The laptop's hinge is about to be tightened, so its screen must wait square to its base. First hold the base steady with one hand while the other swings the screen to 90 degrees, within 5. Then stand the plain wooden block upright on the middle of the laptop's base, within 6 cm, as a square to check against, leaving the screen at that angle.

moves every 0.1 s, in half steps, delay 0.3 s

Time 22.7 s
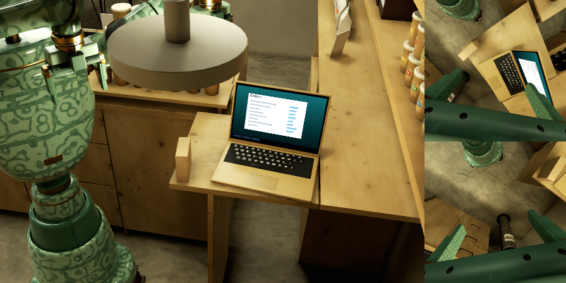C537 R422634471501600500583499556110e353600465 L500638545500600500582500557110e443614512

hold
R500502500 L499502502
R500508500e501508498 L500508500e502510497
R500518500e500518496 L500518500e505520496
R500528500e501528494 L500528500e506530494
R499536497e501534491 L501534498e504538493
R498542499e500540488 L501542498e506544490
R500548500e502544485 L498548499e507550488
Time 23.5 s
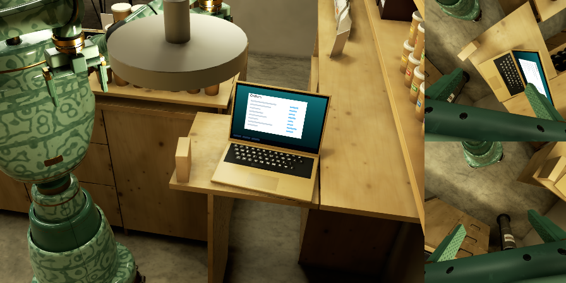C537 R422637471501600500583499556110e353604464 L500642545500600500582500557110e444618511

R500556500e503548480 L498556499e509556485
R500554500e502546482 L500554500502500501500e509552485
R500546500502500501500e502544485 L500546500e507546488
R500540500e503540488 L500540500e506542490
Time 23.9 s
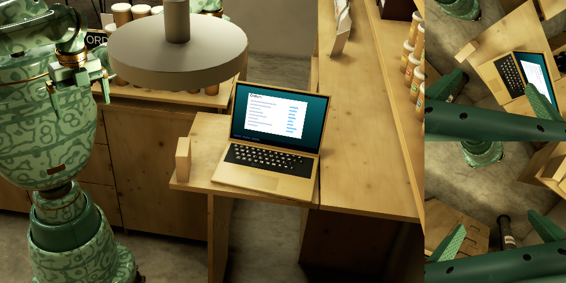C537 R422646471501600500583499556110e353613461 L500651544500600500582500557110e446629508

R497540501e503538488 L499538502e508540491
R497542501e502540485 L499542502e509542489
R500540500e504540486 L500540500e506540490
R500538500e503540488 L500538500e506538490
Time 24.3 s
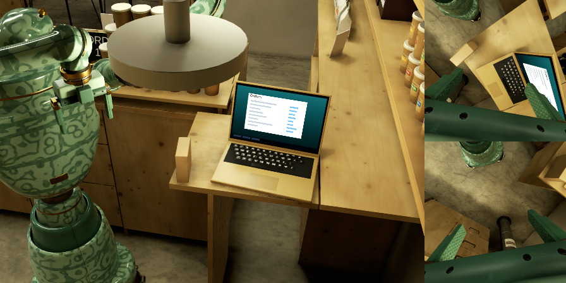C537 R422657470500600501583499556110e354622458 L500661544500600501582500557110e447638505

R500540500e504542486 L499542502e507542488
R499542502e504542486 L497542501e509542489
R500544500e505542484 L498542499e510544487
R500542500e505542484 L500540500e510542487
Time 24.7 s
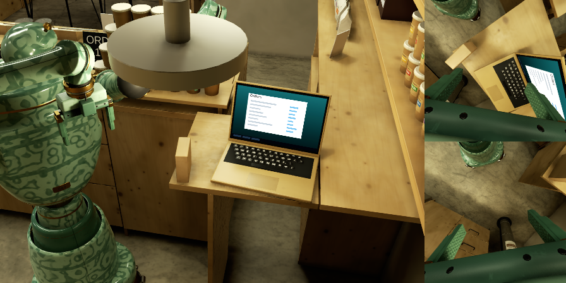C537 R422665470500600501583499556110e354630455 L500670544500600501582500557110e449647503

R499542502e503542483 L500542500e510542487
R499544502e504542482 L499544502e510544487
R497542501e505540484 L500542500e510542487
R498538499e505540484 L500540500e510540487
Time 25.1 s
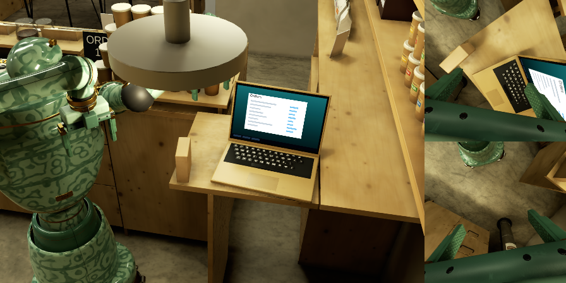C537 R423676470500600501583499556110e355639451 L500680544500600500582500557110e451656501

R499536502e507540485 L499538502e509538489
R499538502e507540485 L499538502e510538487
R499542502e506542483 L497540501e512540488
R499540502e506542483 L497540501e512540488
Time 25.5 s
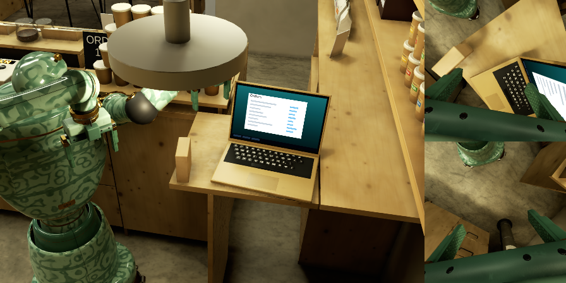C537 R423685470500600501583499556110e356648448 L500689544500600501582500557110e453664498

R499538502e505540484 L499538502e512538488
R497538501e505540484 L498538503e512538488
R496542502e506542483 L498542503e513542487
R498540503e508542484 L497540501e515540488
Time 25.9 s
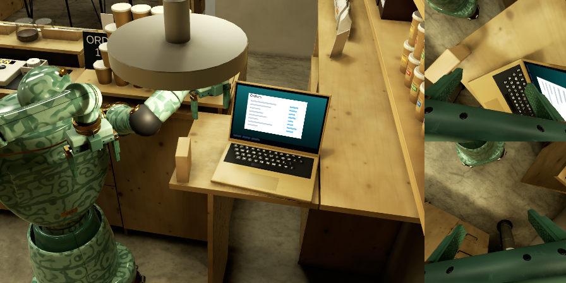C537 R423692470500600501583499556110e357656444 L500697544500600500582500557110e456673495

R498534503e508538486 L499534502e512536491
R498524503e505534491 L498524503e510528495
R498516503498500499500e503524495 L497516505498500499500
R498506503
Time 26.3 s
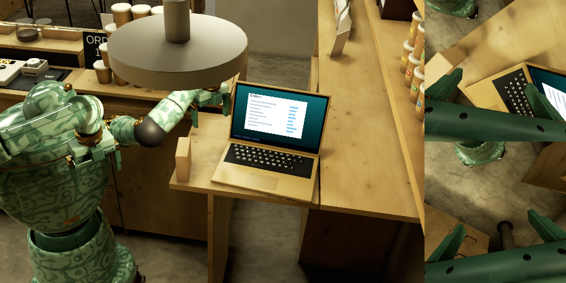C537 R422702471500600501583499556110e359665441 L500706544500600500582500557110e458681493

L495500504
hold
L500502500
hold
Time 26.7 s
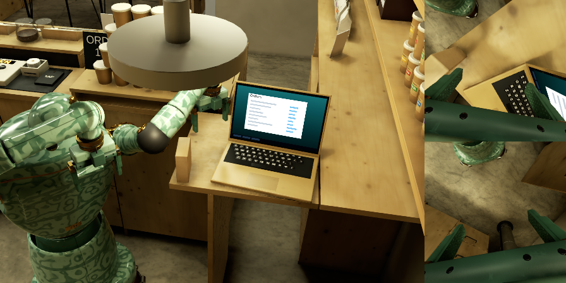C537 R422703471501600500583499556110e359668441 L500708545500600499582500557110e459682493

hold
R498506499504504500500 L499494502503506499500
R498516492511512502500 L501488503504514500495
R503534483518526504500 L504476505509528501500
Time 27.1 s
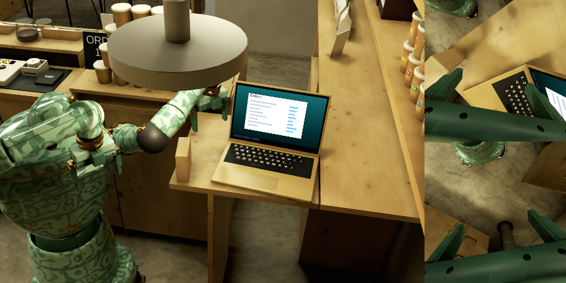C537 R422704471500600500583500556110e359668441 L500708545500600500582500557110e459683493

R510550480528538508500 L507466507512542503493
R524560484534546509500 L512458512517552503500
R538560488537548509500 L517456515518556502500
R553556497540550508500 L520456517518556502500
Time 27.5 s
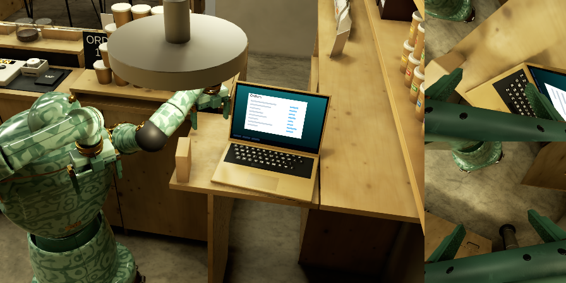C537 R422709469499599510589496545110e360675433 L500705546500600504590498544110e457679494

R564548506540550508500 L522456518518556502495
R571542515539550510500 L525458517520556503500
R575534520539550510500 L526458518520558503500
R579530525540552508500 L528458519518558502500
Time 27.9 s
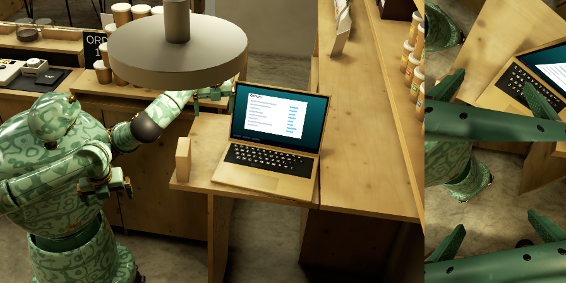C537 R432721467502593538599495509110e366691424 L504695548502599517600497504098e454674498

R580524530538552507500 L528460519518558502495e501488514
R581520533538552507500 L530462520518556502500e507494511
R582518534540552508500 L532464520518556502500e511496513
R581516536540550508500 L532464520518556502500e509494515
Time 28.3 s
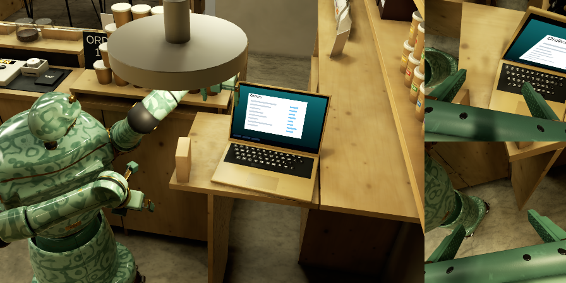C537 R448728470514579560596504472110e373705423 L510686552510596527593501462093e453669502

R582514538538550507500 L534464521518558502500e511494516
R582510538538552507500 L536466522518558502500e510492518
R580508542538552507500 L538468523518558502497e512494519
R580508542540552508500 L540472520518558502500e516496519
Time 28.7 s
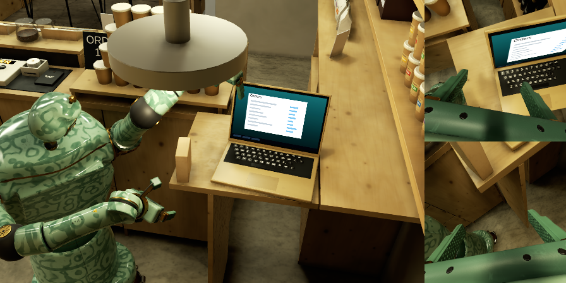C537 R465732477533562571579523443110e379718425 L517679556522592533569510428093e455668505

R579508544540552508500 L541476521518556502500e518498520
R576506544538552507500 L542484523518556502500e520500521
R573508545538552507500e523506531 L545492523518558502500e521502520
R567506543535550507500e525488536 L540500520516554500500e519504514
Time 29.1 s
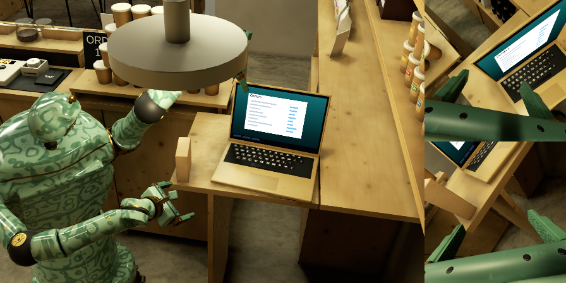C537 R482735485556545570552546428110e384727430 L526672560534588533533521408090e459667510

R558504543531546507500 L535508516516548500500e518504509
R549502539527538505500e526474542 L529512513513542501500e511504505
R540502531522532502500e523488540 L523514509512536500500e507502504
R529502525516524500500e518498532 L515512507507526500500e504504500
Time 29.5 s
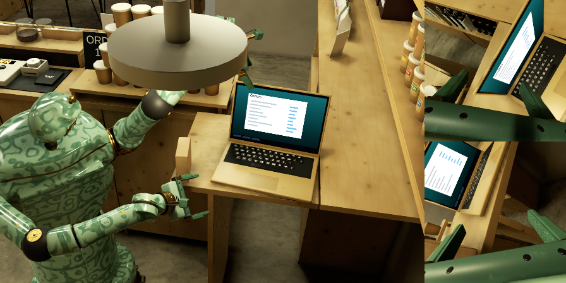C537 R499737494579531553519570431110e389726437 L535672564547584527491535407090e463667513

R516498512509514501500 L505506503504514500500
hold
hold
hold
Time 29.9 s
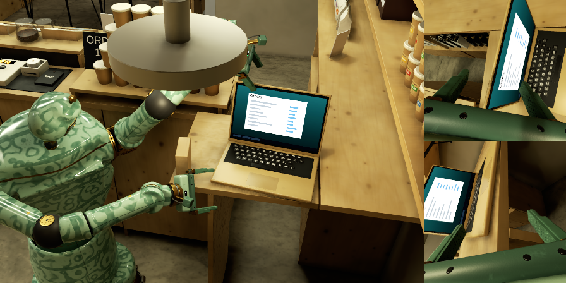C537 R505738499586526543507579439110e393725444 L539674566551583523474540412090e464668514

hold
hold
R498498503
hold
hold
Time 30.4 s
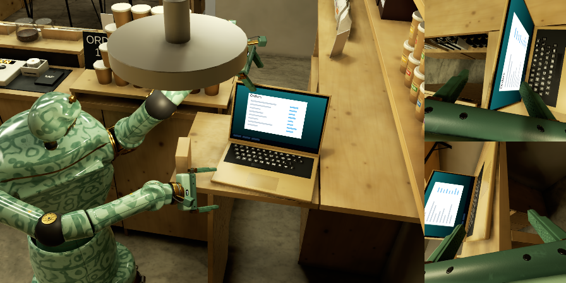C537 R506738499587526542506579439110e393725444 L539674566551583523473541413090e464668514

hold
R500506500 L499500502
R502514501 L499504502
R503524499 L502510501
R503532499 L502514501
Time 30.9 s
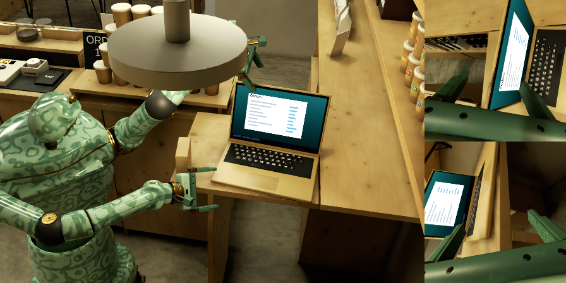C537 R506738499587526542506579439110e393725444 L539675566551583523473541413090e464668514

R503530499 L502514501
R500522500 L502512501
R499512502 L502510501
R497510501 L500506500
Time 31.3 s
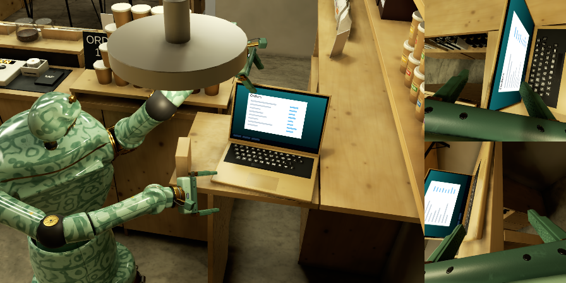C537 R506744499587526542506579439110e393729445 L540677566551583523473541413090e465669513

hold
R497510501 L500500500
hold
hold
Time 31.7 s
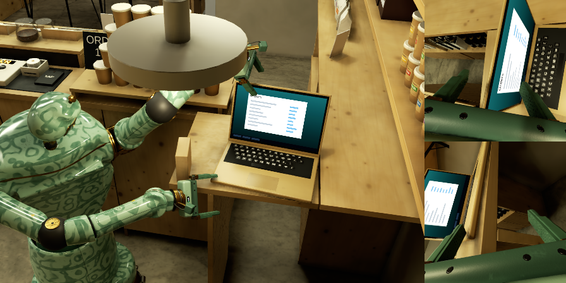C537 R507745499587525543506580440110e393731445 L540679566551583523473541413090e465670512

hold
R498510499 L502508501
R498512499 L503518499
L505534499
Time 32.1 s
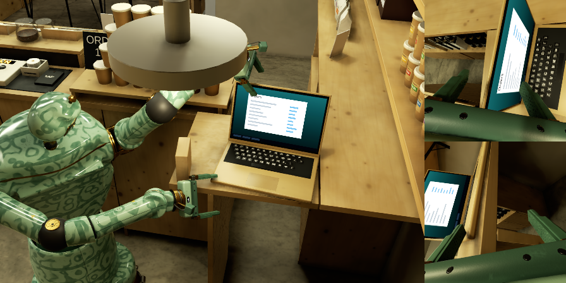C537 R507745499587524543506580441110e393731445 L540679565551583523473541413090e465670512

R498514499 L507546497
L509552494
L506548490
L502534482
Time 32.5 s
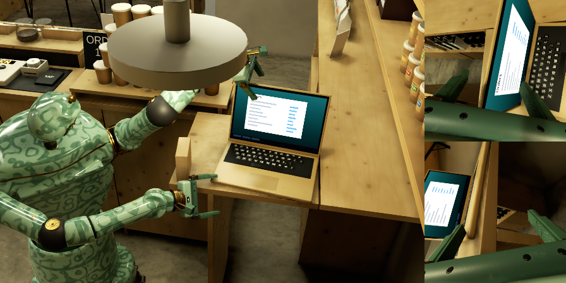C537 R507745499587524543507581441110e393732445 L541685565551583523473541413090e466672509

L497518475
L494506468
L491500462
L491498457
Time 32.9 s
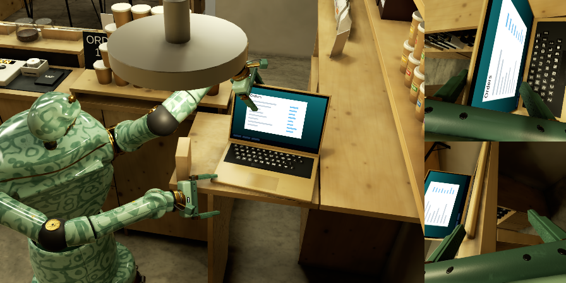C537 R507745499587524543507581441110e393732445 L541692562551583523473541413091e466677503

L491496457
L491496457497500501500
L490496459
L493498465
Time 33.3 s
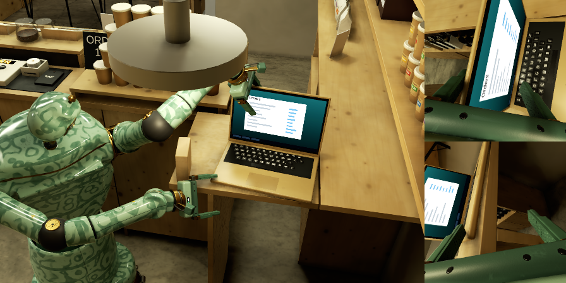C537 R507745499587524543507581441110e393732445 L539692554551583523473541413091e462678499

L495500474
L496500484
L499500490
L500500496
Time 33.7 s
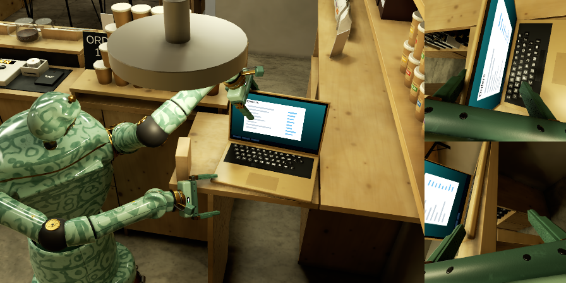C537 R507745499587524543507581441110e393732445 L537691547551583523474541413091e459680495

hold
hold
R497502498 L502498504
R494492494 L504492509
R486478477 L505474515
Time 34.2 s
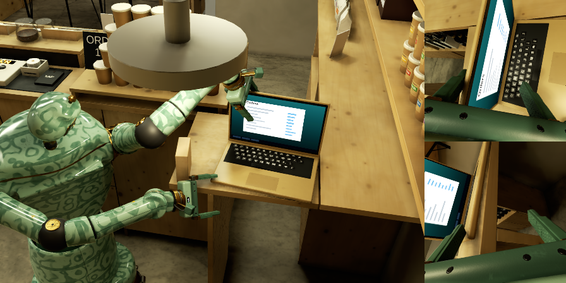C537 R507745499587524543507581441110e393732445 L536691546551583523473540412090e458680495

R475466464 L501454514500500500497
R462472444 L492440502500502500500
R453484431 L482438484499506502495
R446492423 L466458460498516503500
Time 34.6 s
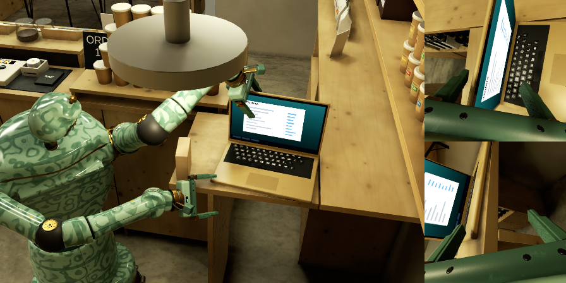C537 R504741495587526542506579439110e391728440 L537686548551583522473540412087e459677498

R445492424 L450486444496526507497
R447492430 L442518434494534510500e450502467
R450494436 L441538431491538511500e462520458
R464496455 L449548441491536511500e474530458
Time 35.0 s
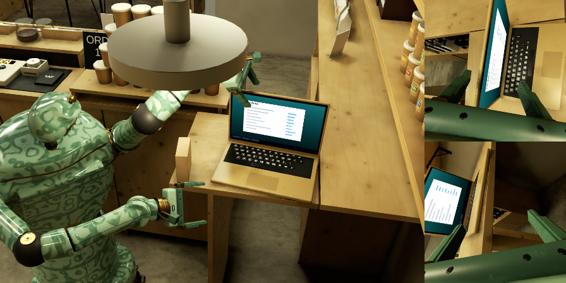C537 R492739478587526542506579439110e380727426 L529678539550585514460537416079e452671500

R476498474 L458546453494530510500e482526468
R489498491 L476530474496518507500e490516482
hold
hold
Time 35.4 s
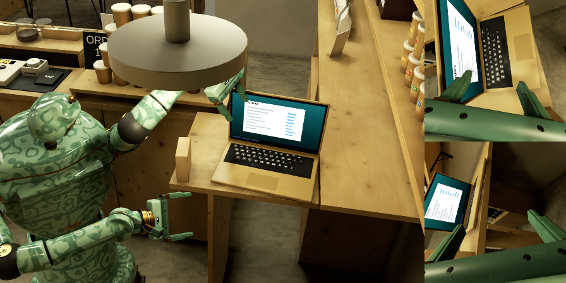C537 R485738470587526542506579439110e372726418 L519687528546589498439530427079e446676492

hold
hold
R499498502
R499492502e498506503 L499502502e499500497
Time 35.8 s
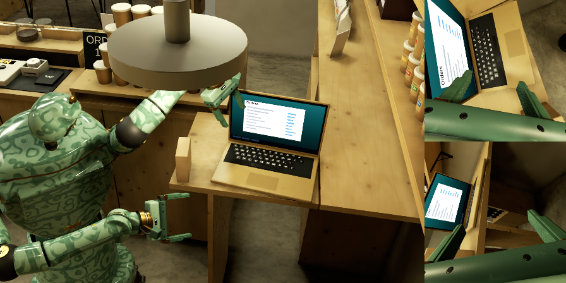C537 R485738470587526542506579439110e371726418 L519688527545589497438529428079e445676491

R499486502e498508508 Le498498496
R497480501e496502510 Le498496496
R496478502498500499500e495496511 L500500500e498494496
R499472502e496490514 Le496492495
R499468502e495486516 Le495492497
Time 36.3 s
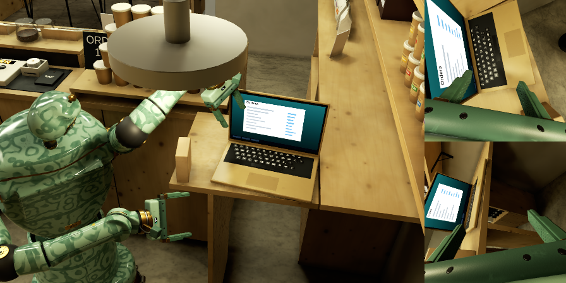C537 R485736470587526542506579439110e371727419 L519688527545589497438529427079e445676491

R499466502e495480516 Le493492496
R499464502e494474517 Le493490496
R500460500e495470520 L497500501e493488496
R499458502e494468522 Le492488498
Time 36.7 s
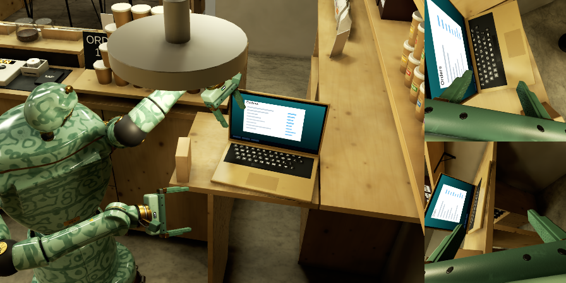C537 R485729470587526542506579438110e370723422 L519688527545589497438529427079e444674490

R499456502e494466522 L499500502e492488498
R499454502e495462520 Le494488499
R500454500e495462520 Le494490499
R500454500e495460520 Le493488500
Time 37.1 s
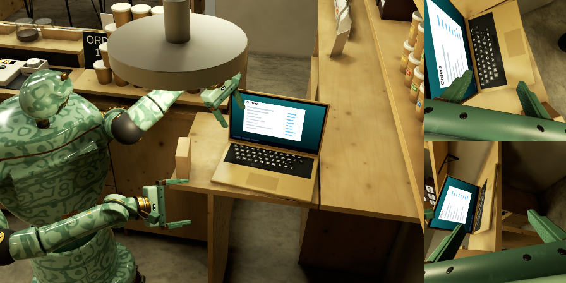C537 R485721470587526542506579438110e369716426 L519688527545589497438529427079e443671489

R500454500e495460520 Le491488499
R497456501e495460520 L498498503e492488502
R497456501e495460520 Le492488502
R500458500e496460521 Le492488502
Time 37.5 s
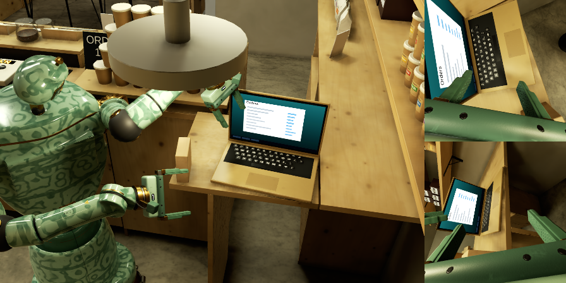C537 R485711470587526542507579439110e368708431 L519688527545589497438529427079e441668490

R500460500e496462521 Le492490502
R500466500e497464520 Le492490502
R500466500e497466517 Le492490502
R500470500e499470513 L497498501e492492502
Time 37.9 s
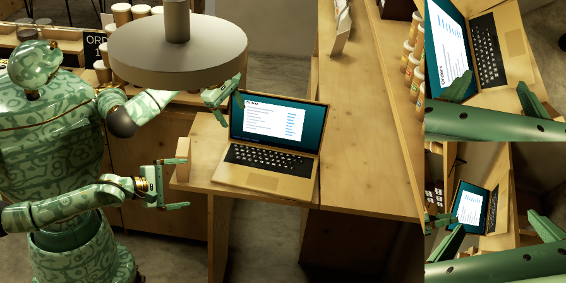C537 R485702470587526542507579438110e367700435 L519688527545589497438529427079e440666490

R500474500e498474511 L497496501e495494501
R500480500e499478509 Le496494502
R500484500e500482507
R500488500502500501500e499490506
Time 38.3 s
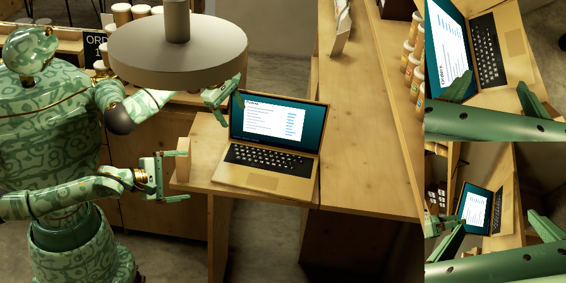C537 R485696470587526542507579439110e366693438 L519688527545589497438529427079e438664491

R499492502e501494503
Re500496500
R498498499
hold
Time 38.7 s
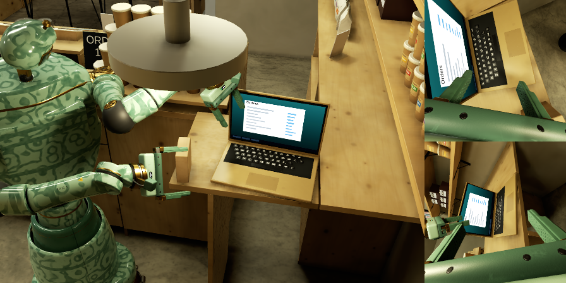C537 R485693470587526543506579439110e366691439 L519688527545589497438529427079e438664491

hold
hold
L497486505500504500500
L490476508499508502500
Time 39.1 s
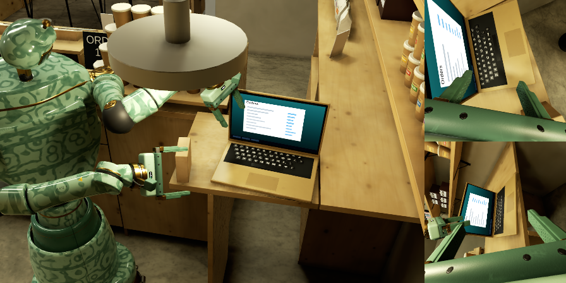C537 R485693469587526543506579439110e366691439 L519688527545589497438529427079e438664491

L478466517497516505500
L463464526496526510500
L446478535495536511500
L431500535494540513500
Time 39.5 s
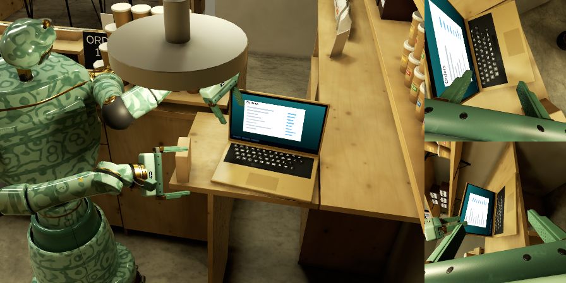C537 R485693469587526543506579439110e366691439 L516683530542590492431527433079e437658492

L424522524496542514500
L424536510496542514500
R500498500 L426544495495544516500
L428548484495542516500
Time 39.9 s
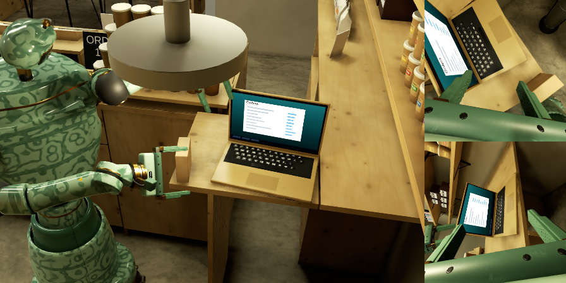C537 R485693470587526543506579439110e366691439 L504683536532593480414519452079e433641498

L432550473495542516500e472466516
L436552463495542516500e469460521
L444546457494538513500e468458525
L452540456495530511500e472462527
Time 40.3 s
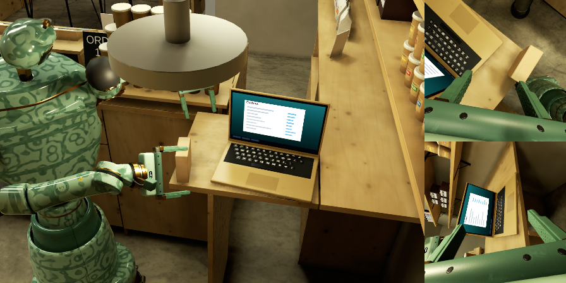C537 R485693470587526543506579439110e366691439 L489694533514594470402509481079e428634501

L467528466498520508500e478468524
L480516479498510503500e486476519
L492506490e494486510
Le498494503
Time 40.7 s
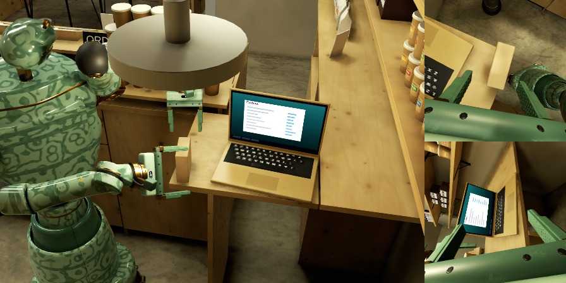C537 R485693469587526543506579439110e366691439 L479702524500594466400501503079e422626507

hold
hold
hold
L498508499
L499522495500502500500e506500501
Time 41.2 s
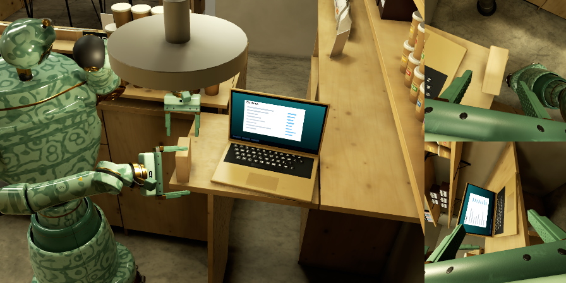C537 R485693469587526542506579439110e366691439 L478703523499594465400500505079e421625508

L500542488e514498504
L502554482e521496508
L498558480e524496510
L497554482e523494512
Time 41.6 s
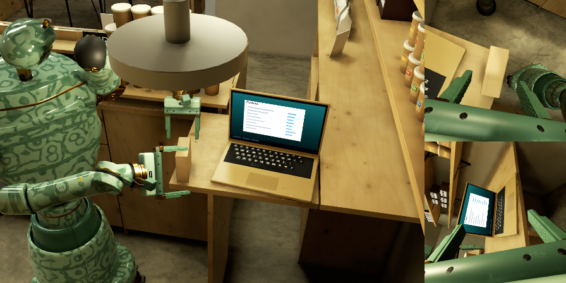C537 R485693469587526542506579439110e366691439 L478708521498594465400500506079e423625508

L497540486e520496510
L498524492e513498506
L499510497e505498503
hold
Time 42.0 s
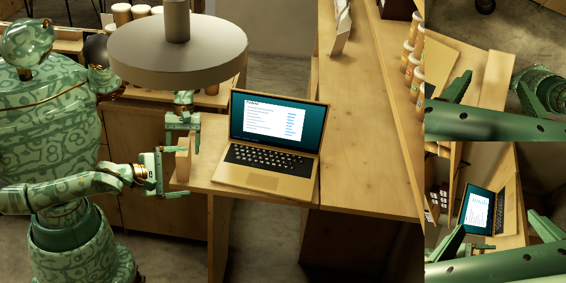C537 R485693469587526542506579439110e366691439 L478720517498594465400500506079e428624510

hold
L499498502500500500460
L499500502500500500460
L500500500500500500460
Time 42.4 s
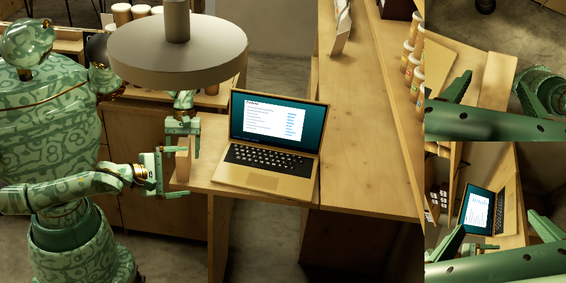C537 R485693469587526542506579439110e366691439 L478721517498594465400500506079e429624511

L498500499500500500460
hold
hold
L499498502
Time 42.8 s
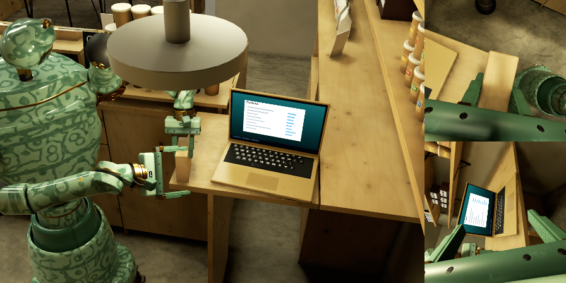C537 R485693470587526542506579439110e366691439 L478721517498594465400500506040e429624511

L499488502
L502476501
L514460499500494500500
L528452501500488500500
L548456501500478500500
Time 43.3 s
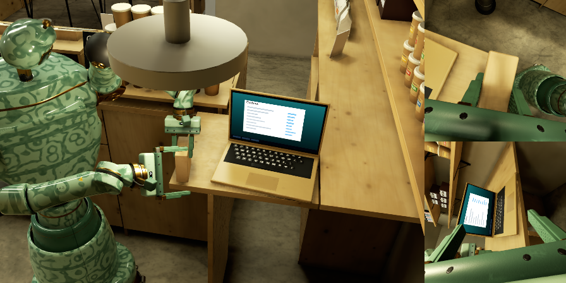C537 R485693469587526542506579439110e366691439 L478718517499594466400500505040e428623511

L563470501500468500500
L570482501500462500500
L572486502501460498500
L571488503501460498500
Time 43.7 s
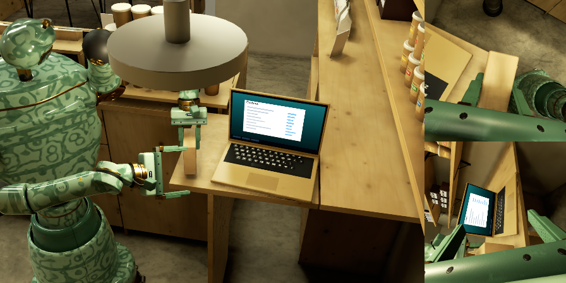C537 R485693470587526542506579439110e366691439 L487711517503594466400500490040e428623512

L569490502499460497500
L569492502499460497500
L571494503501460498500
L571496503501460498500
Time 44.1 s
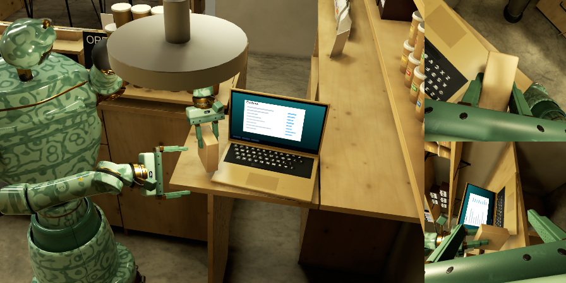C537 R485693469587526542506579439110e366691439 L502708517513594468408500462040e435629508

L571496503499460497500
L571496503499460497500
L571498503500460500500
L568500504500460500500
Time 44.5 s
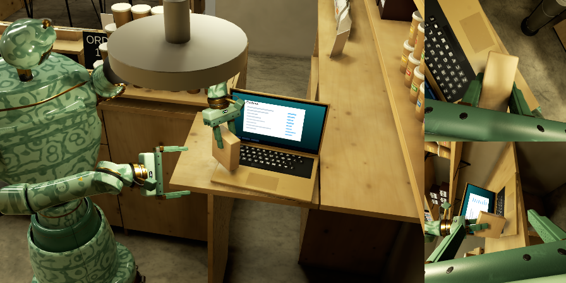C537 R485693469587526542506579439110e366691439 L519708517523594474425500434040e442636505

L570502505499460497500
L570502505500460496500
L568504504501460498500
L563508504501466498500
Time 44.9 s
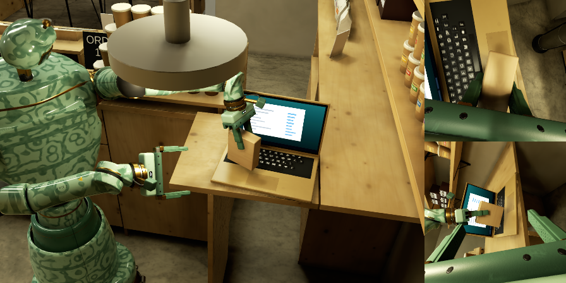C537 R485693469587526542506579439110e366691439 L532708517528594481444500417040e450646503

L559510503499472497500
L540506503499480497500
L521502504
L508500502498496499500
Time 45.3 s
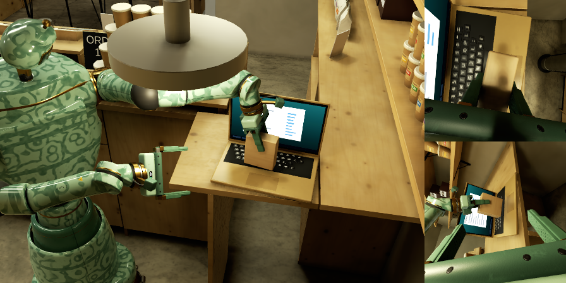C537 R485693469587526542506579439110e366691439 L546710517532594489466501406040e459655505

Le502496504
L498498499500500500500
hold
hold
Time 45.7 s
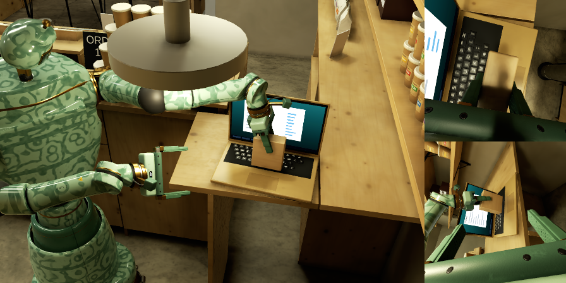C537 R485693469587526542506579439110e366691439 L549711518533594490471500404040e461657506

L499502502
L499510502
L499520502
L499524502
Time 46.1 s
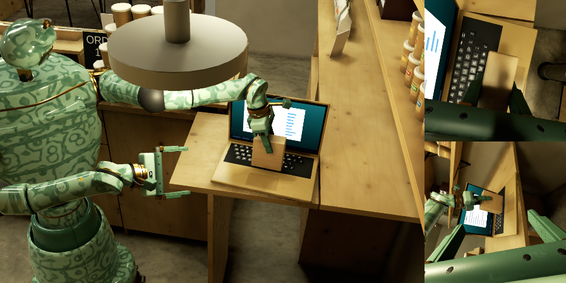C537 R485693469587526542506579439110e366691439 L549711517533594490471500404040e461657506

L497520501
L497514501
L497506501
hold
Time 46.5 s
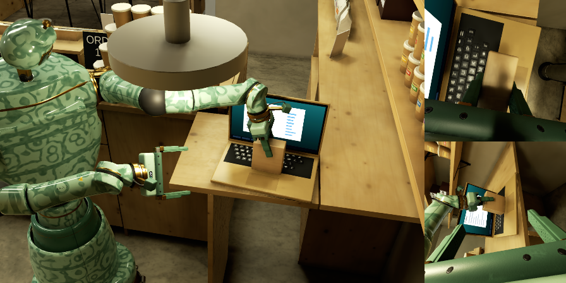C537 R485693469587526542506579439110e366691439 L549716517533594490471500404040e462659506

hold
L499504502502500501529
hold
hold
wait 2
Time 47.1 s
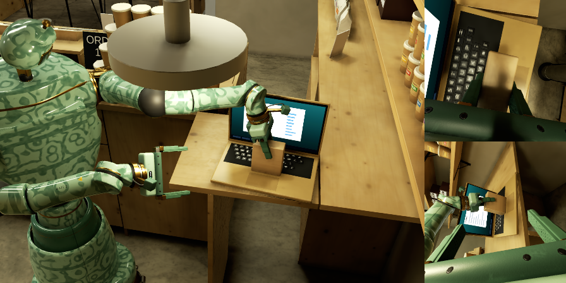C537 R485693469587526542506579439110e366691439 L549717517533594490471500404040e461660505

hold
hold
hold
L499496502
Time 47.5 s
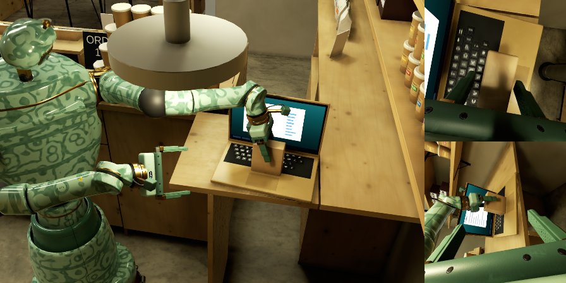C537 R485693469587526542506579439110e366691439 L549717517533594490471501404069e461660505

L495486501
L489470503
L481446505
L475426506
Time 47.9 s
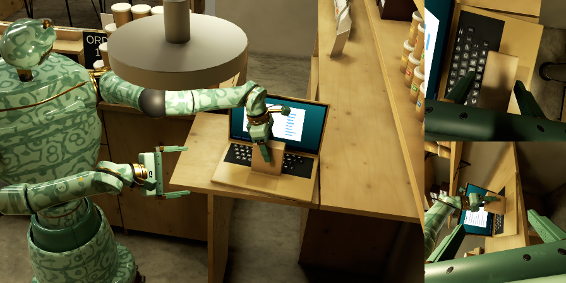C537 R485693469587526542506579439110e366691439 L549716518533594491471501404069e461660505

L468412506
L463406503
L451410503e455440501
L443422501
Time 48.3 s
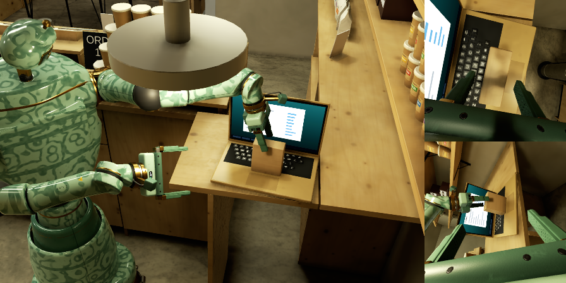C537 R485693469587526543506579439110e366691439 L544702519533594491471501404069e456651505

L449444499
L463466499
L481484500499500502500
hold
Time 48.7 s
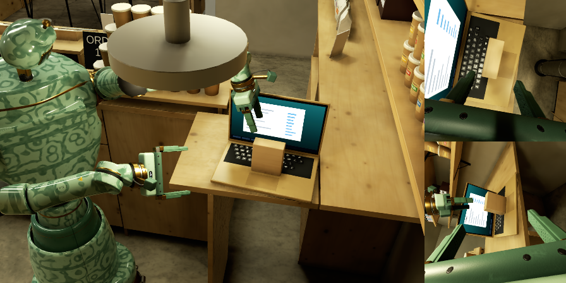C537 R485693470587526543506579439110e366691439 L534686519534594491471501404069e447641504

hold
hold
hold
hold
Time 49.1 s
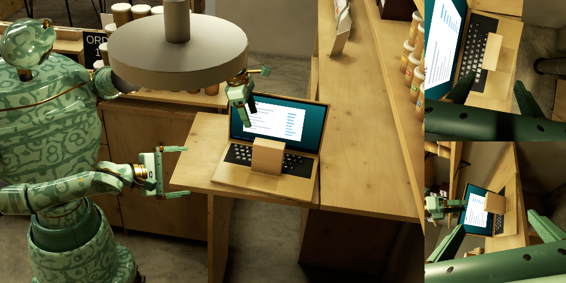C537 R485693470587526543506579439110e366691439 L531685519533594490471500404069e445639504

hold
hold
hold
hold
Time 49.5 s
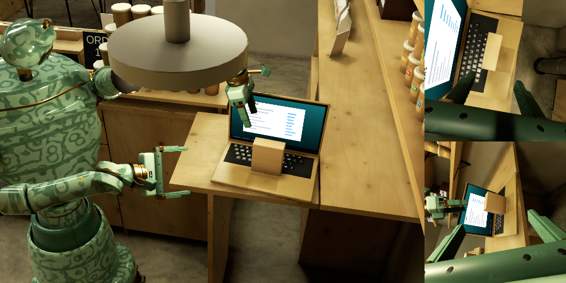C537 R485693469587526542506579439110e366691439 L531685519533594490471500404069e445639504

hold
hold
hold
hold
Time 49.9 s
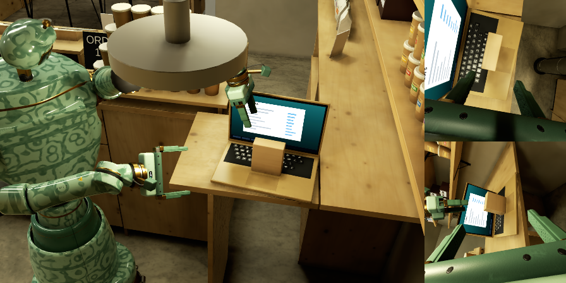C537 R485693469587526542506579439110e366691439 L532685519533594490471500404069e445639504

hold
hold
hold
hold
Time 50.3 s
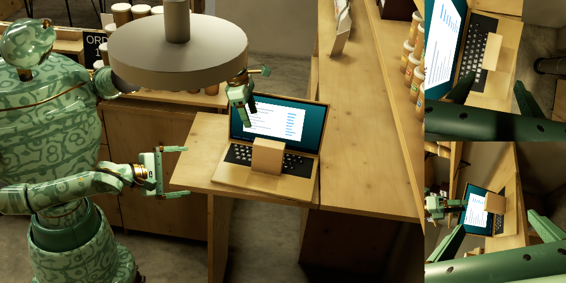C537 R485693469587526542506579439110e366691439 L532685519533594490471500404069e445639504

done
